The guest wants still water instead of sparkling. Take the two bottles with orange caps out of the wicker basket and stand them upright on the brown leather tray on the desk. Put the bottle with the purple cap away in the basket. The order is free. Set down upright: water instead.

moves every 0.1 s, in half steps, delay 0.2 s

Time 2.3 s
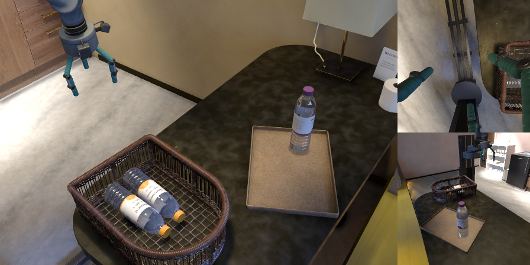C540 R415674527501599517599501490128e367573495

hold
B501500499
B503500495
B507500491
B511500486
B515500481
B518500476
B522501472
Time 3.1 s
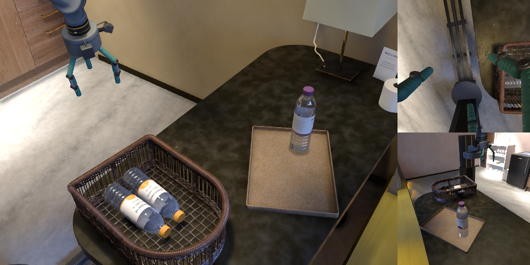C540 R419674526501599517599501487128e370573495

B526502468
B530502464
B534503460
B538505456
B542507452
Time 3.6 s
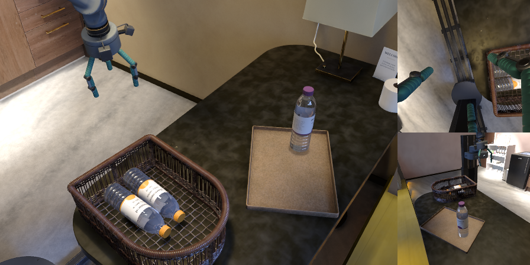C540 R435674523503599517597501476128e383573497

B545509449
B549511446
B552514443
B555518440
B558521437
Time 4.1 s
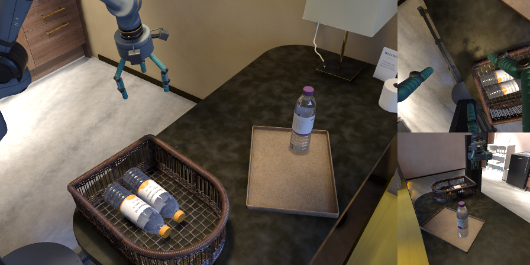C540 R461674516506599516591501459128e405573501

B560525435
B561530434
B561534433
B562538431
B560541430
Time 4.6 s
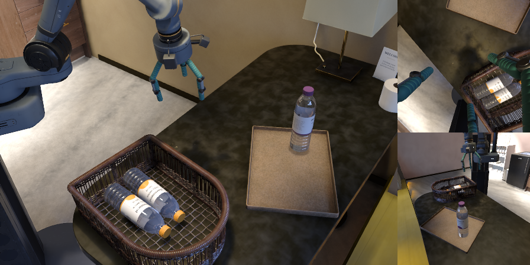C540 R489674509510599514579501439128e431573507

B559545429
B557548429
B554552429
B550554430
B547556430
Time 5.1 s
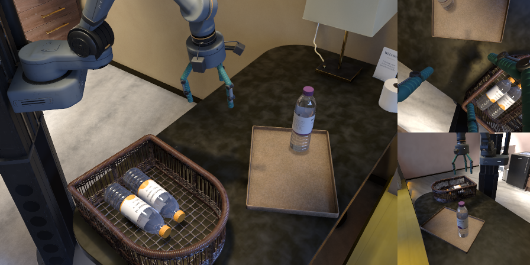C540 R512674502513599511560501420128e455573515

B543557431
B539558432
B535557434
B530556436
B525554439
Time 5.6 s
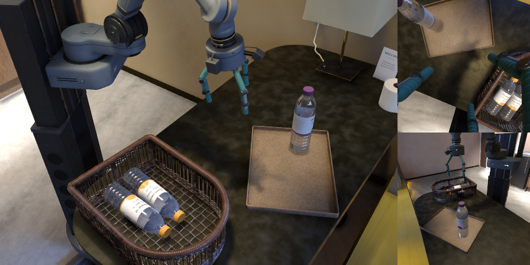C540 R525674496515599507537501407128e473573524

B522552441
B518550443
B514547446
B512544450
B509540453
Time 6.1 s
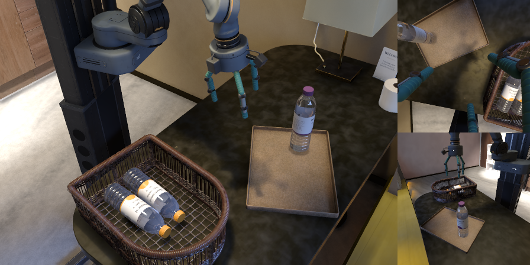C540 R527674493516599503515501401128e483573532

B506536457
B505532461
B504528464
B502525468
B501521473
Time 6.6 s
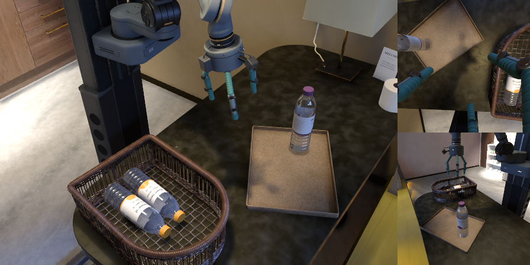C540 R523674492517599500497501400128e487573538

B501517478
B500513482
B500510487
B500506492
B500503496
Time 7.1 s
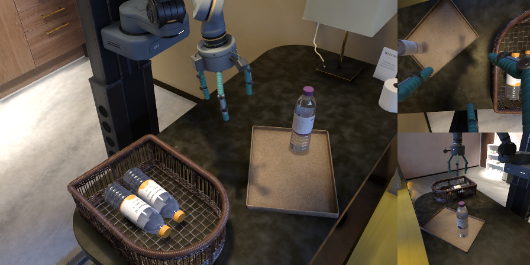C540 R519674492517599499488501401128e487573541

hold
hold
hold
hold
R492502494500502503497
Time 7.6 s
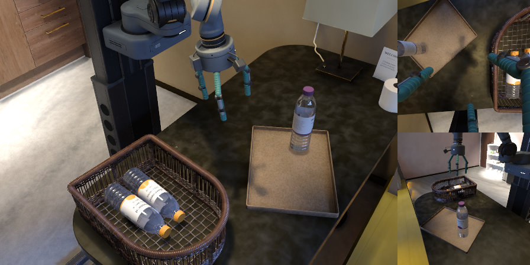C540 R518674492517599499486501401128e487573541

R478508485500506506489
R460516472501510510500
R443524460502514514487
R432534452505520517500
R426542446504524516487
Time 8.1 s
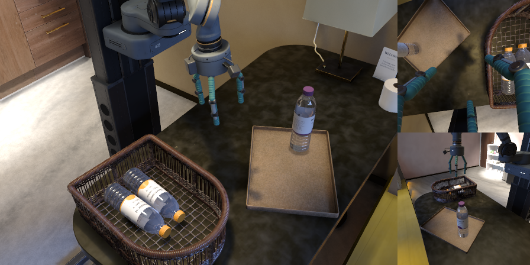C540 R511676488511599499481501402116e487574539

R426550446502526514500
R429554446503528511492
R435560446501530507500
R441564446500530506495
R445568448499532501500
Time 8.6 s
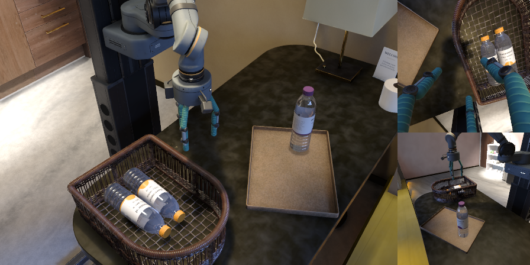C540 R492689474499600502458501409097e484584523

R452570449497534500500
R460568455494530497500
R470560462494526497500
R481542474494520497500
R490526484494512497500
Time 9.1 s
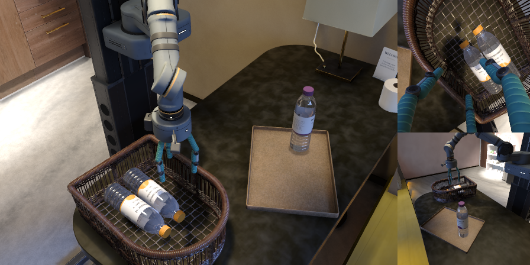C540 R479708461499600502433501425093e477599508

R496512493
hold
hold
R504510496
R510524490
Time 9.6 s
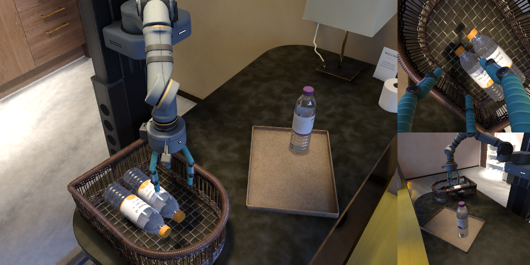C540 R477713458500600500428500431093e474604505

R517548483
R523568475
R526578475
R522578479
R514574486
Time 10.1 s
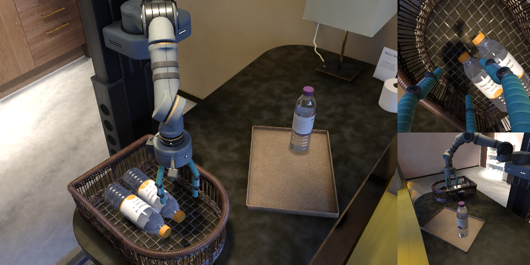C540 R481724453500600501428500431093e476613501

R507568493
R503558497
R504546502499500499495
R511528509499498499500
R518514516499496501493
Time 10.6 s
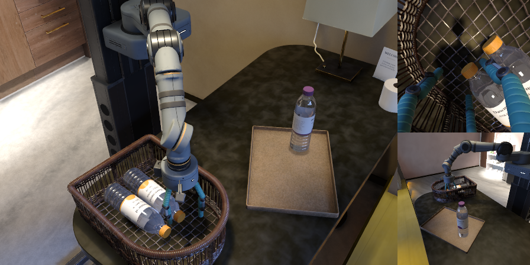C540 R484742451500600501428500431093e478630496

R521504522499494501500
R522502526500494500497
R519500523501494499500
R514500517501496499513
R500500511500496500500
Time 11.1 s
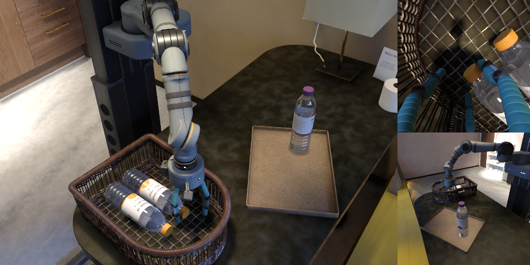C540 R488745456500600500431500428083e482631498

R484500510500494500520
R466500513500494500500
R453502523500494500509
R448504530500494500500
R450504534500494500500
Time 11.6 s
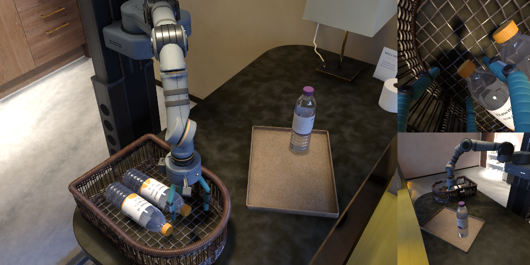C540 R484745460500600500435500424106e481628499

R452504537
R454504538
R457502539
R461500537
R468500530503500500500
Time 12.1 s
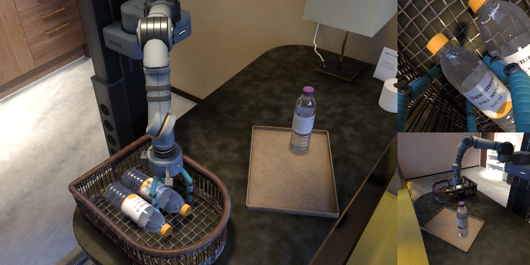C540 R471746469500600499437499422108e472622499

R477502522
R487502512
hold
hold
R501500501500500500472
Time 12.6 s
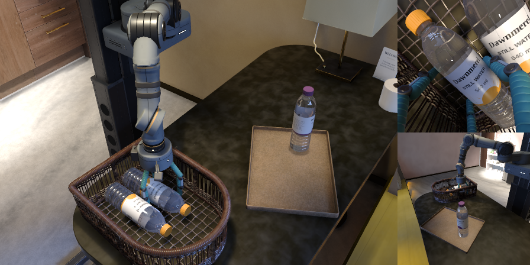C540 R465747475500600500437500422108e467619500

hold
hold
hold
hold
hold
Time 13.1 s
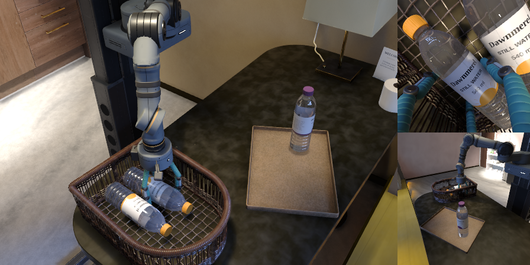C540 R465746475500600500437500422095e467619500

hold
hold
hold
hold
R503490497
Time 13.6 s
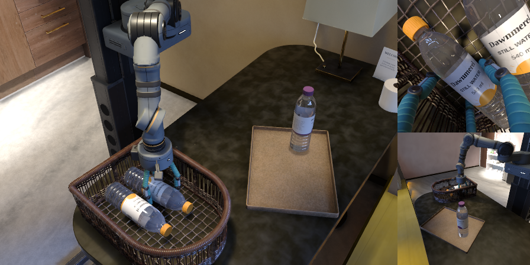C540 R465746475500600500437500422089e467619500

R507474496
R513450488496500496500
R519426488492500491490
R522412488489500488500
R523406489488500487500
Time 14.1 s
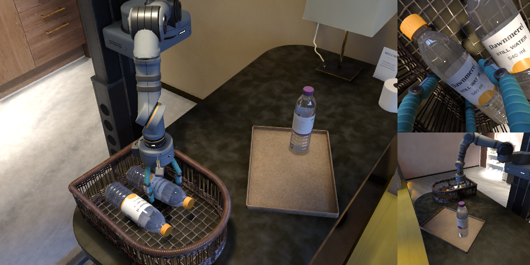C540 R467740474503600499437501422087e468615502

R526402489486500483500
R529400489485500478500
R538400491482500476500
R554402493478500474500
R568410493478498474500
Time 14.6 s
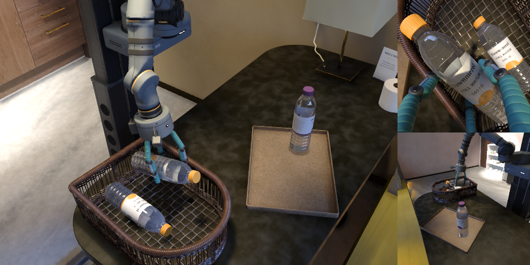C540 R474715471519597485437500422087e466596513

R578418495479498473500
R588426494478496471500
R594434494478496471500
R600444498478496471500
R602454500478496471500
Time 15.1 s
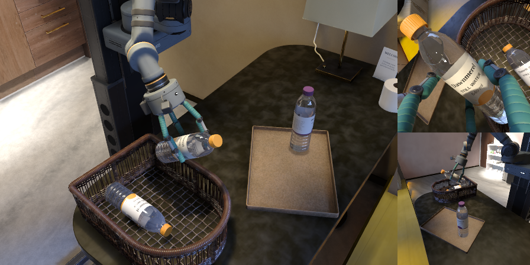C540 R495693469544583467439500421087e470586528

R603470501480496470500
R603484504478494468500
R600500507478494468500
R599512508480496470500
R599526511480496470500
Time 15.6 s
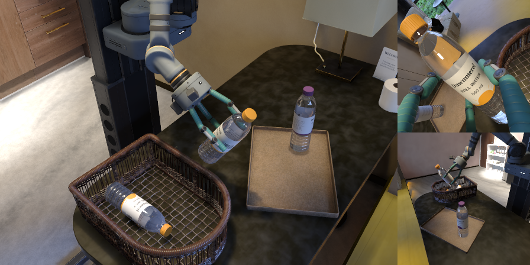C540 R523685468566559454443500418087e478590534

R599536514480494470500
R597548515481494468500
R593552516482494470500
R592556518482494470500
R587556516484494471500
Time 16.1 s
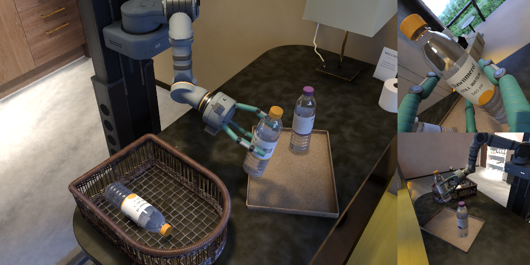C540 R549695471582527449447500415086e488616529

R575554517488494476500
R556550513491496481500
R531544509495498489500
R513540507
R500534503500500500500
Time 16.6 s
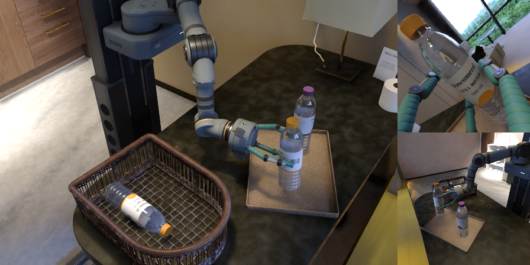C540 R569710474587501451451500413086e501651528

R500528503
R499516501
hold
hold
hold
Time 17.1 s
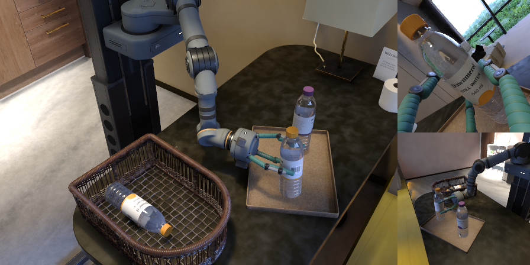C540 R569717474587500451451500413086e502661529

hold
R501498501
R500502500501500504500
R499506501503500509500
R499506501503500509500
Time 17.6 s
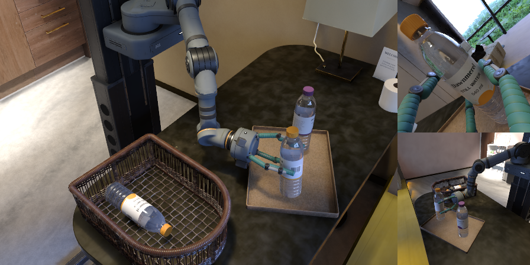C540 R570718474587501451451500413086e502661529

R499506501
R500506500501500501500
R500506500
R500504500
R499508501
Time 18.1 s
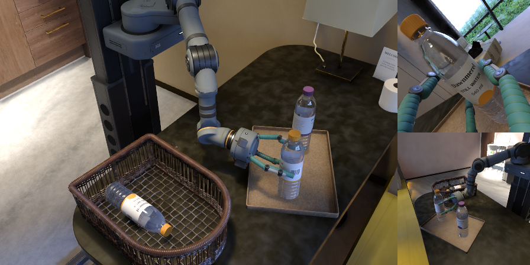C540 R570720474587506451451500413086e502659528

R500498500
hold
hold
hold
R499498501
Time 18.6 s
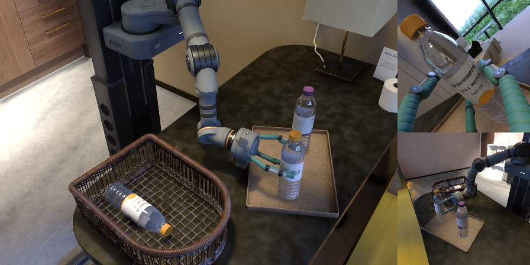C540 R570720474587507451451500413086e502659528

hold
hold
hold
hold
hold
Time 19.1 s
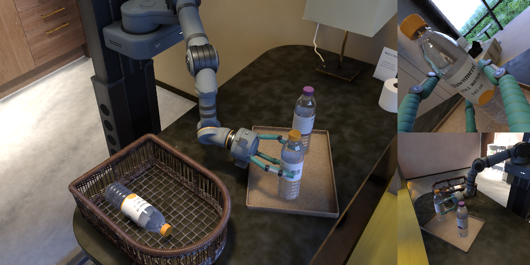C540 R570720474587506451451500413086e502659528

hold
R500500500500500500532
R499500501
R499502501
hold
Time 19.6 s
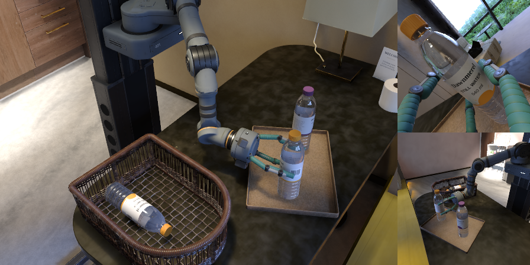C540 R570720474587507451451500413089e502659528

hold
R500500500
hold
hold
hold
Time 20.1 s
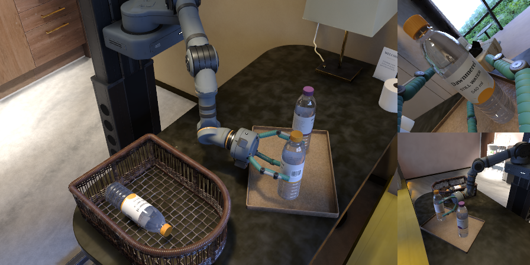C540 R569720474587506451451500413119e502659528

hold
hold
hold
hold
hold
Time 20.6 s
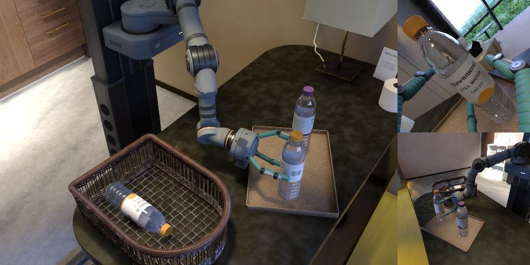C540 R569720474587507451451500413119e502659528

hold
R490496507
R477488514
R460474522
R447464531
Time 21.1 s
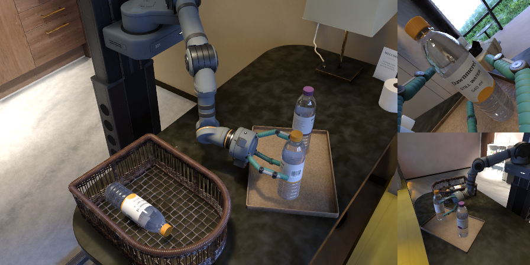C540 R568720475587507451451500413119e501659528

R443454535
R451452538500496500500
R473464545501494501500
R494478552501492504500
R519494570504486510500
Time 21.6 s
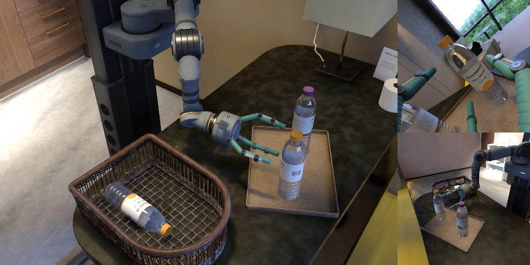C540 R555709484587508451451500413119e492647529

R532502586507482513500
R530504598509480519500
R524500607509480524500
R517496611509478527500
R513496609509476530500
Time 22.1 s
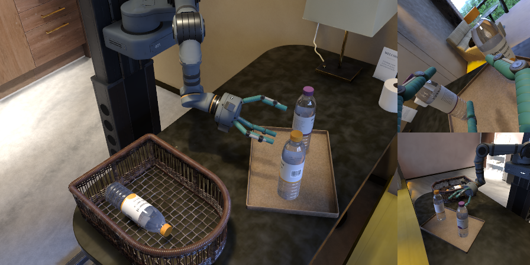C540 R560708506591522464463500407119e493635533

R509496599508478528500
R506494588508482526500
R503496564505486520500e518450533
R500498538503490511500e508470526
R500500517e503488511
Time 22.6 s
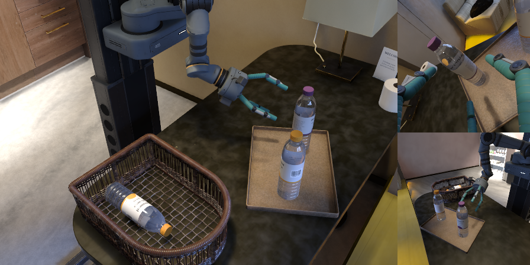C540 R562707532587547482480500402119e499615541

R500500506501498501500e500496503
Re500498500
hold
R501500499
R511506497
R524514496
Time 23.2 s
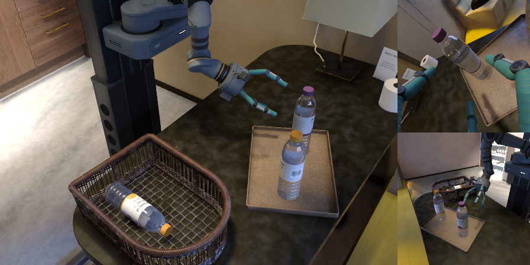C540 R562707536585550485483500401119e500611545

R543526493
R558536489
R565540487
R564538489
R558534489
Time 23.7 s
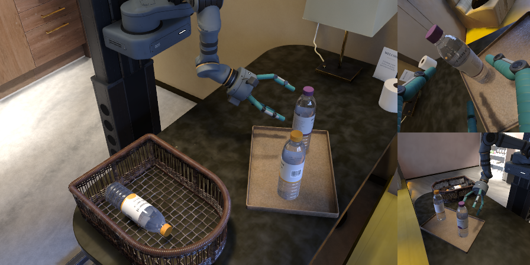C540 R571712534586550486483500401119e508616545

R553532491
R547528491
R541524491
R533518494
R524514496
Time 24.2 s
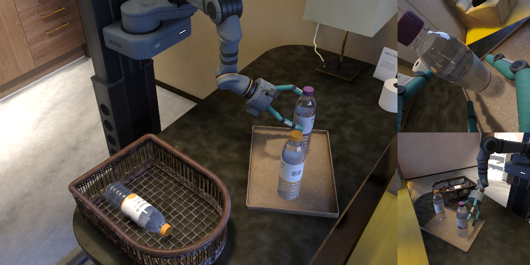C540 R587721532586550486484501401119e521626547

hold
R503502500
hold
R500500500500500500461
hold
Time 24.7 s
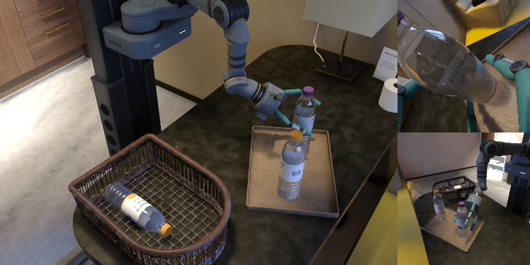C540 R592724530585550485483500401119e525629549

hold
hold
hold
hold
hold
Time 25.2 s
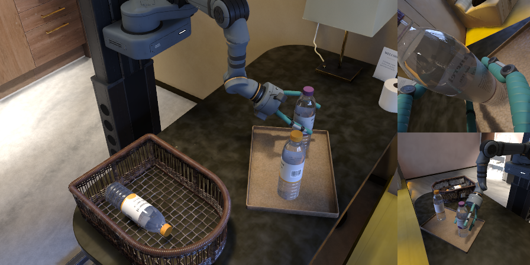C540 R592724530585550485483500401098e525629549

hold
hold
hold
R501502501500500500500
hold
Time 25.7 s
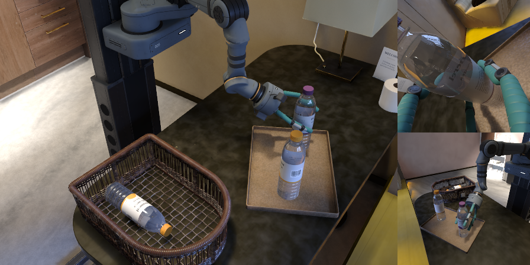C540 R592724530585550485483500401087e525629549

hold
R500490500
R497474497
R486450483
R470438471
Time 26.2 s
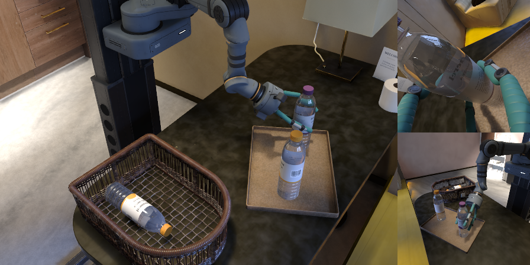C540 R592724531585550486483500401086e525629549

R453436454
R442446442
R434452433
R428454433499502499500
R425454433
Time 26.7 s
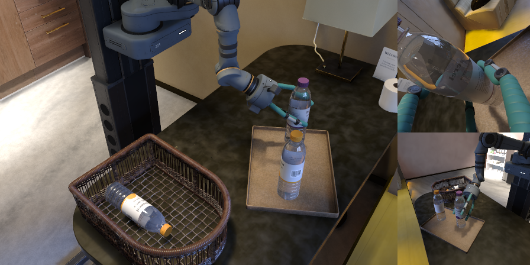C540 R583711522585551485483500401086e516616543

R424454434499504499500
R422456436500504500500
R422456436499504501500
R422456433497506500500
R422458433499508499500
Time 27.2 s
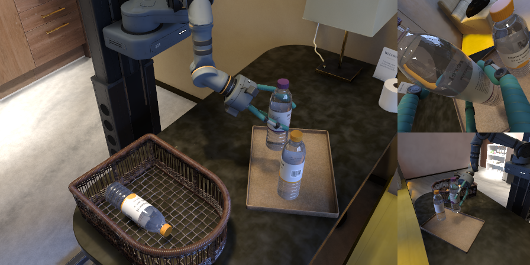C540 R563700505585550484481501402086e498606533

R421460432500510500500
R421462429500510500500
R421466432499512499500
R421468432497516500500
R420468430497518500500
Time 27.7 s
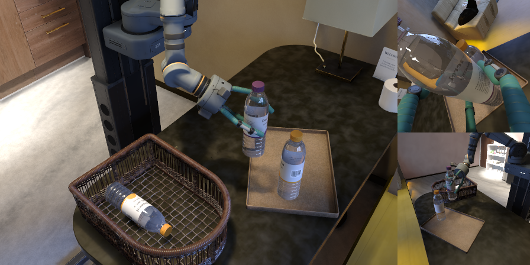C540 R542689486583551478474501404086e482599528

R421470429499518501500
R420474427500518500500
R420476427500518500500
R420484427497520500500e463506493
R421496429497520500500
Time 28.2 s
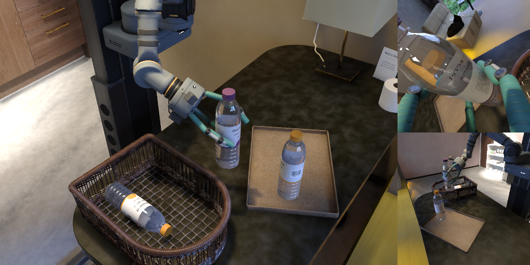C540 R521682467579551465459501409086e470595524

R429516437499518501500
R441534446499516501500
R457554464499512501500
R474568481499508501500
R489576491
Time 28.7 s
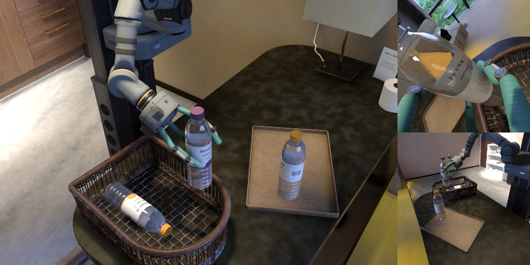C540 R501685449573550453445501416086e460601518

R497578500
R501574504
R500568503
R500562503
R498554504
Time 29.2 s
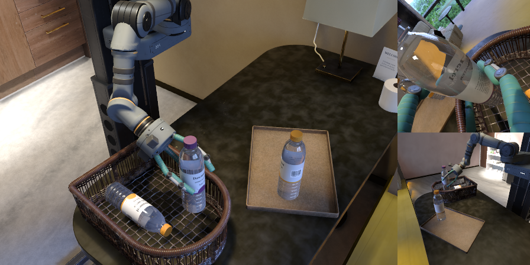C540 R498705446571550450443500418086e456618511

R498540504
R500526503
R500512503
hold
hold
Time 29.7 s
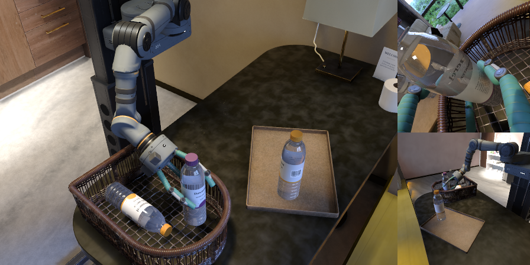C540 R498719446571550450442500418086e455629508

hold
hold
hold
R499498501
R499502501
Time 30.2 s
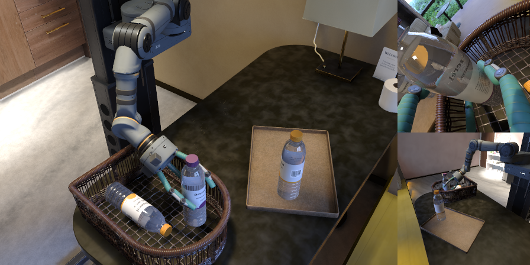C540 R498720446571550450442500418086e455630508

R499506501
R499508501
R499506501
R499506501
R497506500
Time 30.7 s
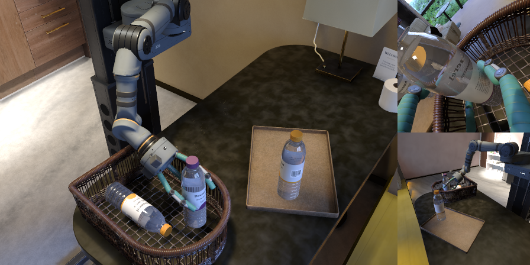C540 R498722446571550450442500418086e455632508

R497506500
R499506501
R500510503
R499496501
hold
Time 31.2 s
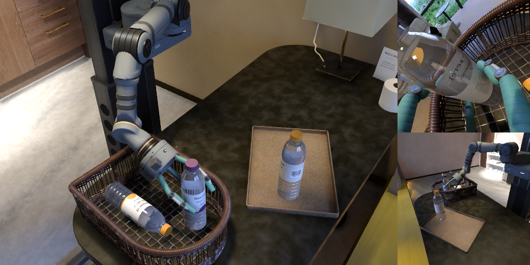C540 R498723446571550450442500418086e454634507

hold
R500496503
hold
hold
R500500500500500500529
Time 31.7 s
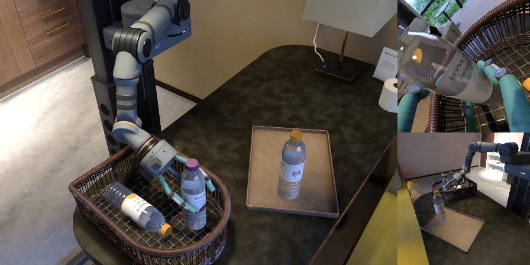C540 R498723446571550450442500418086e454633507

hold
hold
hold
hold
hold
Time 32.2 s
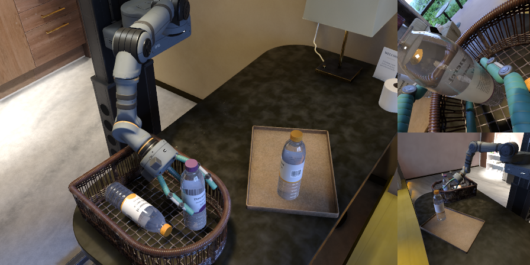C540 R498723446571550450442500418102e454633507

hold
hold
hold
hold
hold
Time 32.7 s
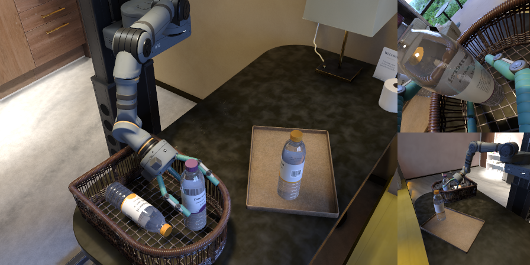C540 R498723446571550450442500418118e455633507

R491494505
R480486514
R463472527
R450462537
R441454542
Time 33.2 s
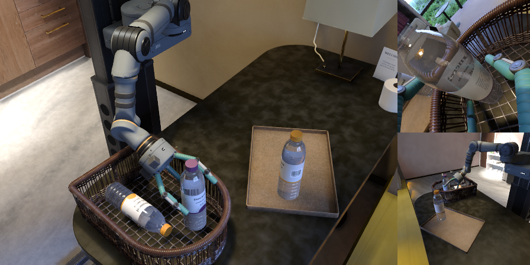C540 R496722448570550450442500418118e453632508

R438452542
R435454534504498504500
R437460524510496513500
R442468511515494519500
R445474500519494526500
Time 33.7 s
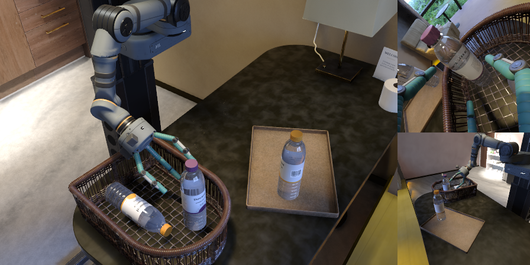C540 R480710458569552450442500419118e442618515

R446478490520494530500
R451480486520494533500
R454484483520494533500
R458488482520494533500
R462494483520498533500
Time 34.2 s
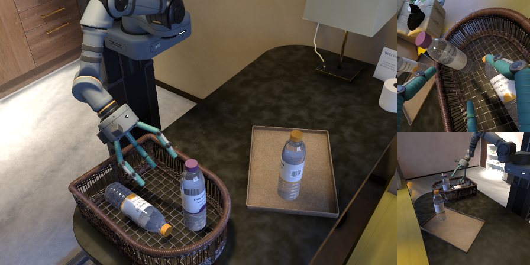C540 R466703458556574464446500416118e442602516

R466498485520500533500
R473506489520504533500
R478514491520508533500
R486522494519510532500
R493528496519512532500
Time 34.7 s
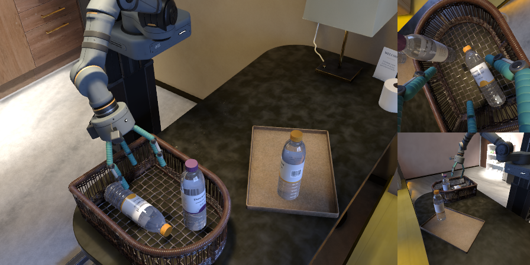C540 R456702454531593481447501415118e448596511

R500534500519516529500
R504536502516516523500
R506530503512514516500
R504518504507510510500
R503508503
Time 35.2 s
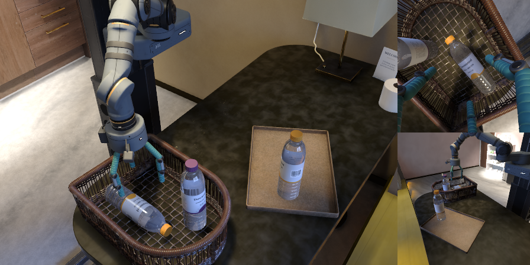C540 R454710453505600497437500422118e458603504

hold
hold
R497512503
R496526507
R491546511
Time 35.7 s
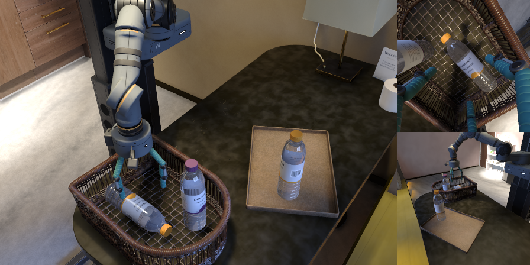C540 R455712454500600500434500425118e461606503

R488564514
R486576514
R487576512
R491570508
R496562504
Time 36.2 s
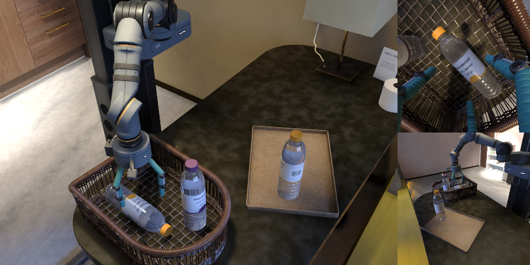C540 R452728457500600500434500425118e458616500

R499554501
R500546500
R500536500
R500526500
R500514500
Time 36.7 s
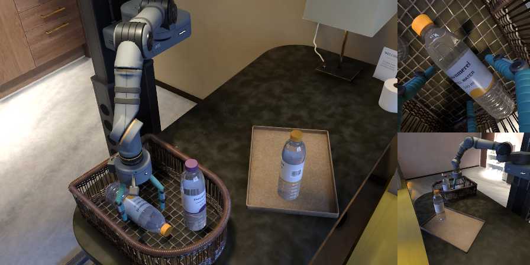C540 R451742458500600500434500425118e458625497

hold
hold
R501500501500500500462
hold
R500500500
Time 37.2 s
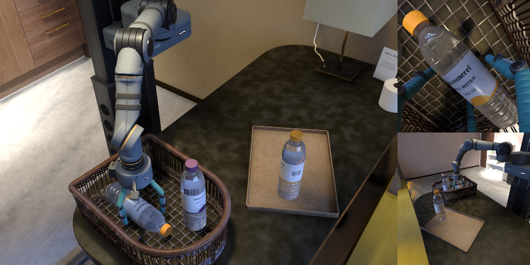C540 R451746458500600500434500425118e457628497

hold
hold
hold
hold
R501502501
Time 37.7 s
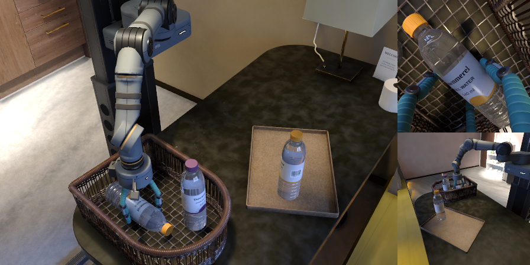C540 R451746458500600499434500425093e457628497

hold
hold
hold
R504490499
R507476496501498499490
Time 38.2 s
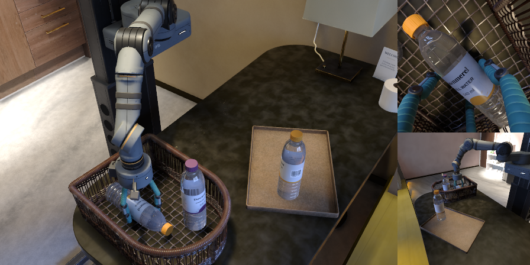C540 R451746458500600499434499425088e458628497

R510450490496500496500
R512432492492500491500
R511412497489500488500
R511406500488500487500
R513404502485500484500
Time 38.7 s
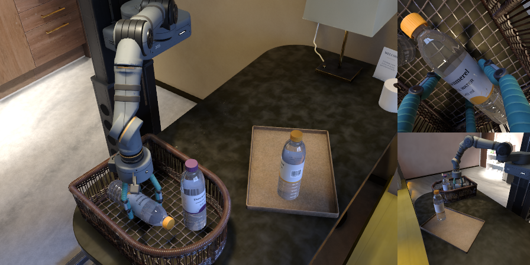C540 R453737456504600497434500425087e458621499

R513404505484500480500
R513402507482500478500
R517400512482500476500
R532402519481498474500
R549408525478496474500
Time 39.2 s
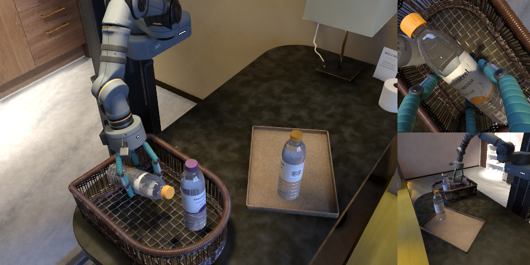C540 R457713457520596482434499425086e454600511

R564420533479496475500
R578432539482494476500
R588448543484492477500
R592460545485492478500
R595472548486492480500e536498543
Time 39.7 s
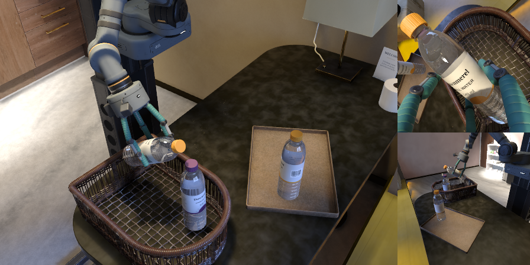C540 R471690464543583464437500423086e456586527

R598480548486490480500e534506536
R601490548485490478500e529512525
R599498546485490478500
R599508544486490477500
R598514542486490477500
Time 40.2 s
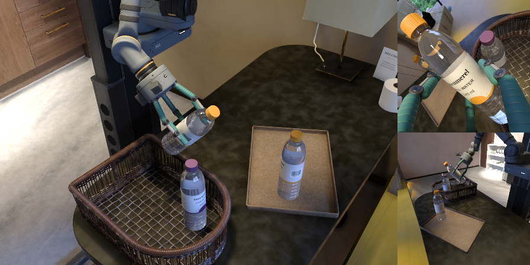C540 R497684476561566457443500418086e465586538

R598522542486488474500
R595528539485488473500
R594536535485488473500
R593542533485488473500
R591548535487488471500
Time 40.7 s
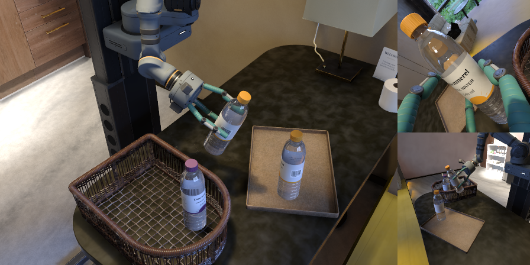C540 R524689487579543456451500413086e470601535

R588550535488490473500
R587550533488490473500
R583548532489490474500
R569542529491490479500
R552536523493492484500
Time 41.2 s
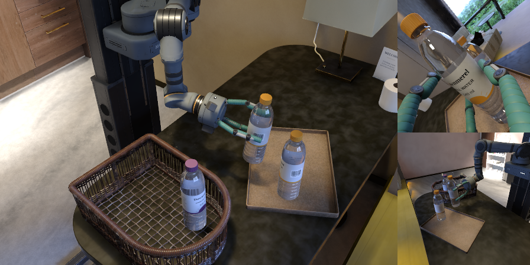C540 R548702495590514460459500409086e482633529

R528530512496496490500
R511528506
R501526501
R500524503
R499512501
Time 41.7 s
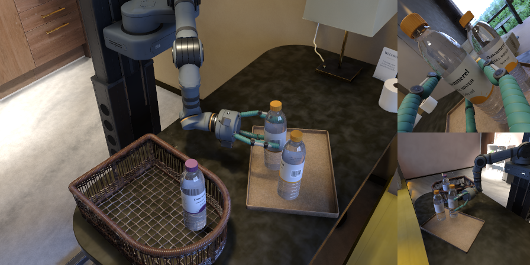C540 R560713499593500464464500407086e491655531

R500502500
hold
hold
hold
R499496501
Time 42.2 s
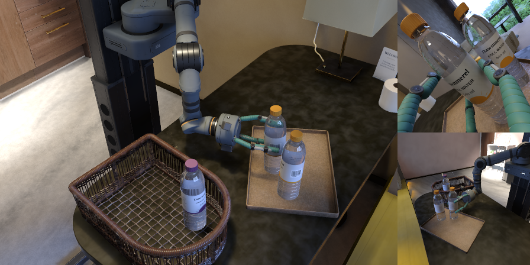C540 R560717499594500465465500406086e491658531

R499494501
R499494501
hold
hold
R499500501499500501500e500500508
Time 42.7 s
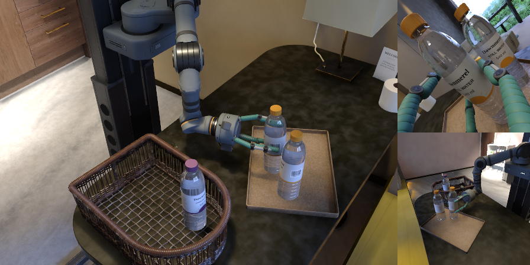C540 R560716499593500464464500407086e491658531

R499504501500500503500
R499506501501500507500
R497508500503500509500
R499508499
R500508500
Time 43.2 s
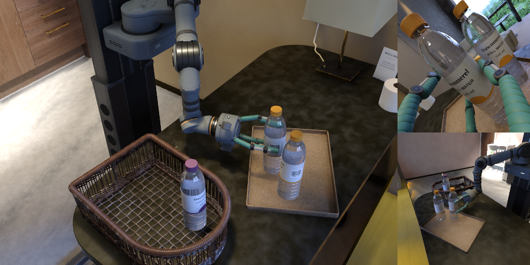C540 R560718499593503465465500406086e491657531

R501508501
R499508501
R497508500
R497508500
R500496500
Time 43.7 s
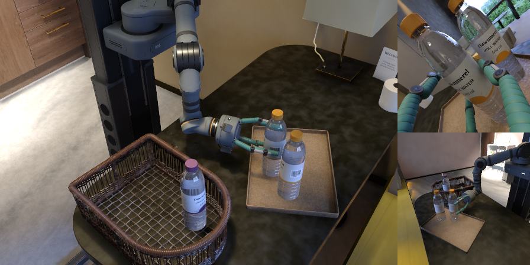C540 R560721499593505465465500406086e491658531

R500498500
hold
hold
hold
hold
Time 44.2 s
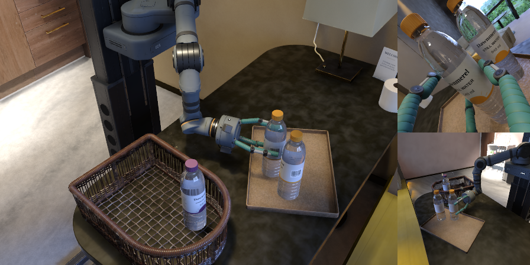C540 R560721499593505465465500406086e491658531

R500500500500500500532
hold
R499500501
hold
hold
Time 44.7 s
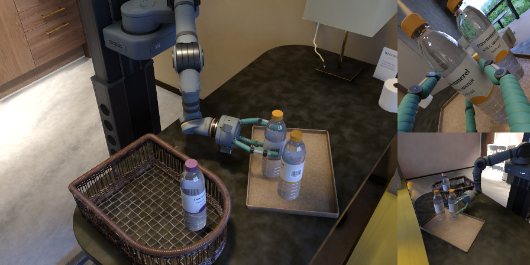C540 R560721499593505465465500406091e491658531

hold
hold
hold
hold
hold
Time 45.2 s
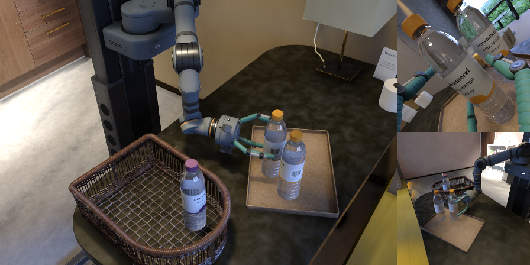C540 R560721499593505465465500406118e491659531

hold
hold
R501502499
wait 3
R490498504
R479494509
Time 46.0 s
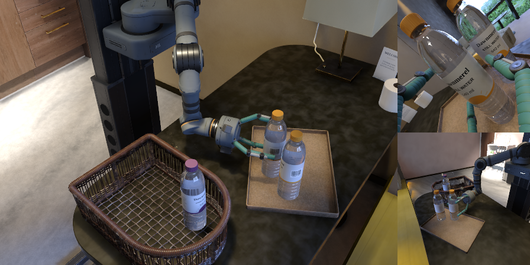C540 R560721499593505465465500406118e491659531

R461488515
R444482520
R433476525
R430472525500498500500
R436464522501498504500
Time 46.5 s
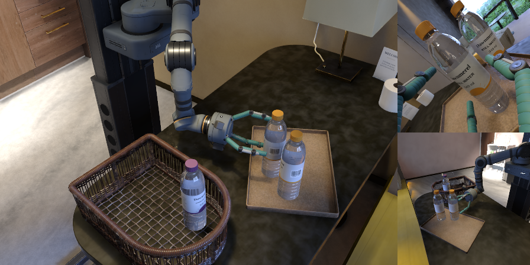C540 R552719502593506464464500407118e484656530

R446454518503498506500
R460436516505498511500
R470420512507498519500
R483418508507498521500
R490428504508498520500
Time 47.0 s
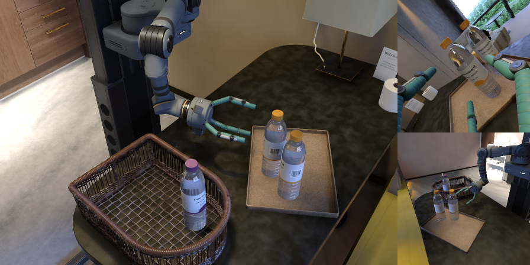C540 R536708508593512464464500407118e467640531

R496448501507498513500e513408529
R500468500504498507500
R501484501
hold
hold
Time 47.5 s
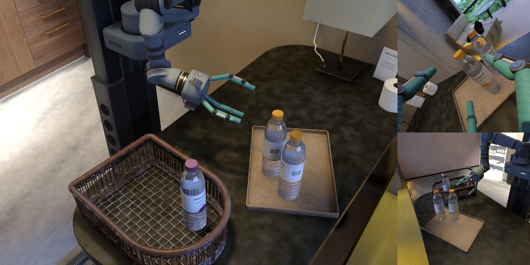C540 R533691509590529466465500406118e469611537

hold
hold
hold
hold
hold
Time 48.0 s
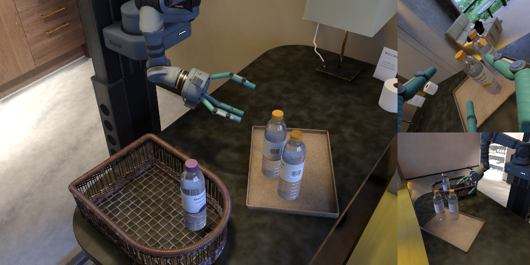C540 R534691509590528467465500406118e469611537

hold
hold
hold
hold
hold
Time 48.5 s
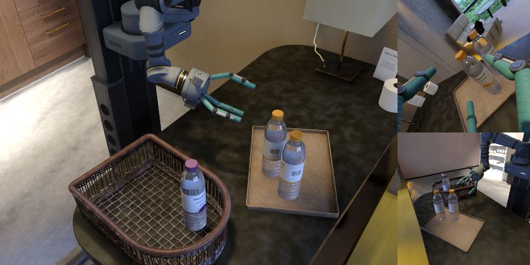C540 R534691509590528467465500406118e469611537

done
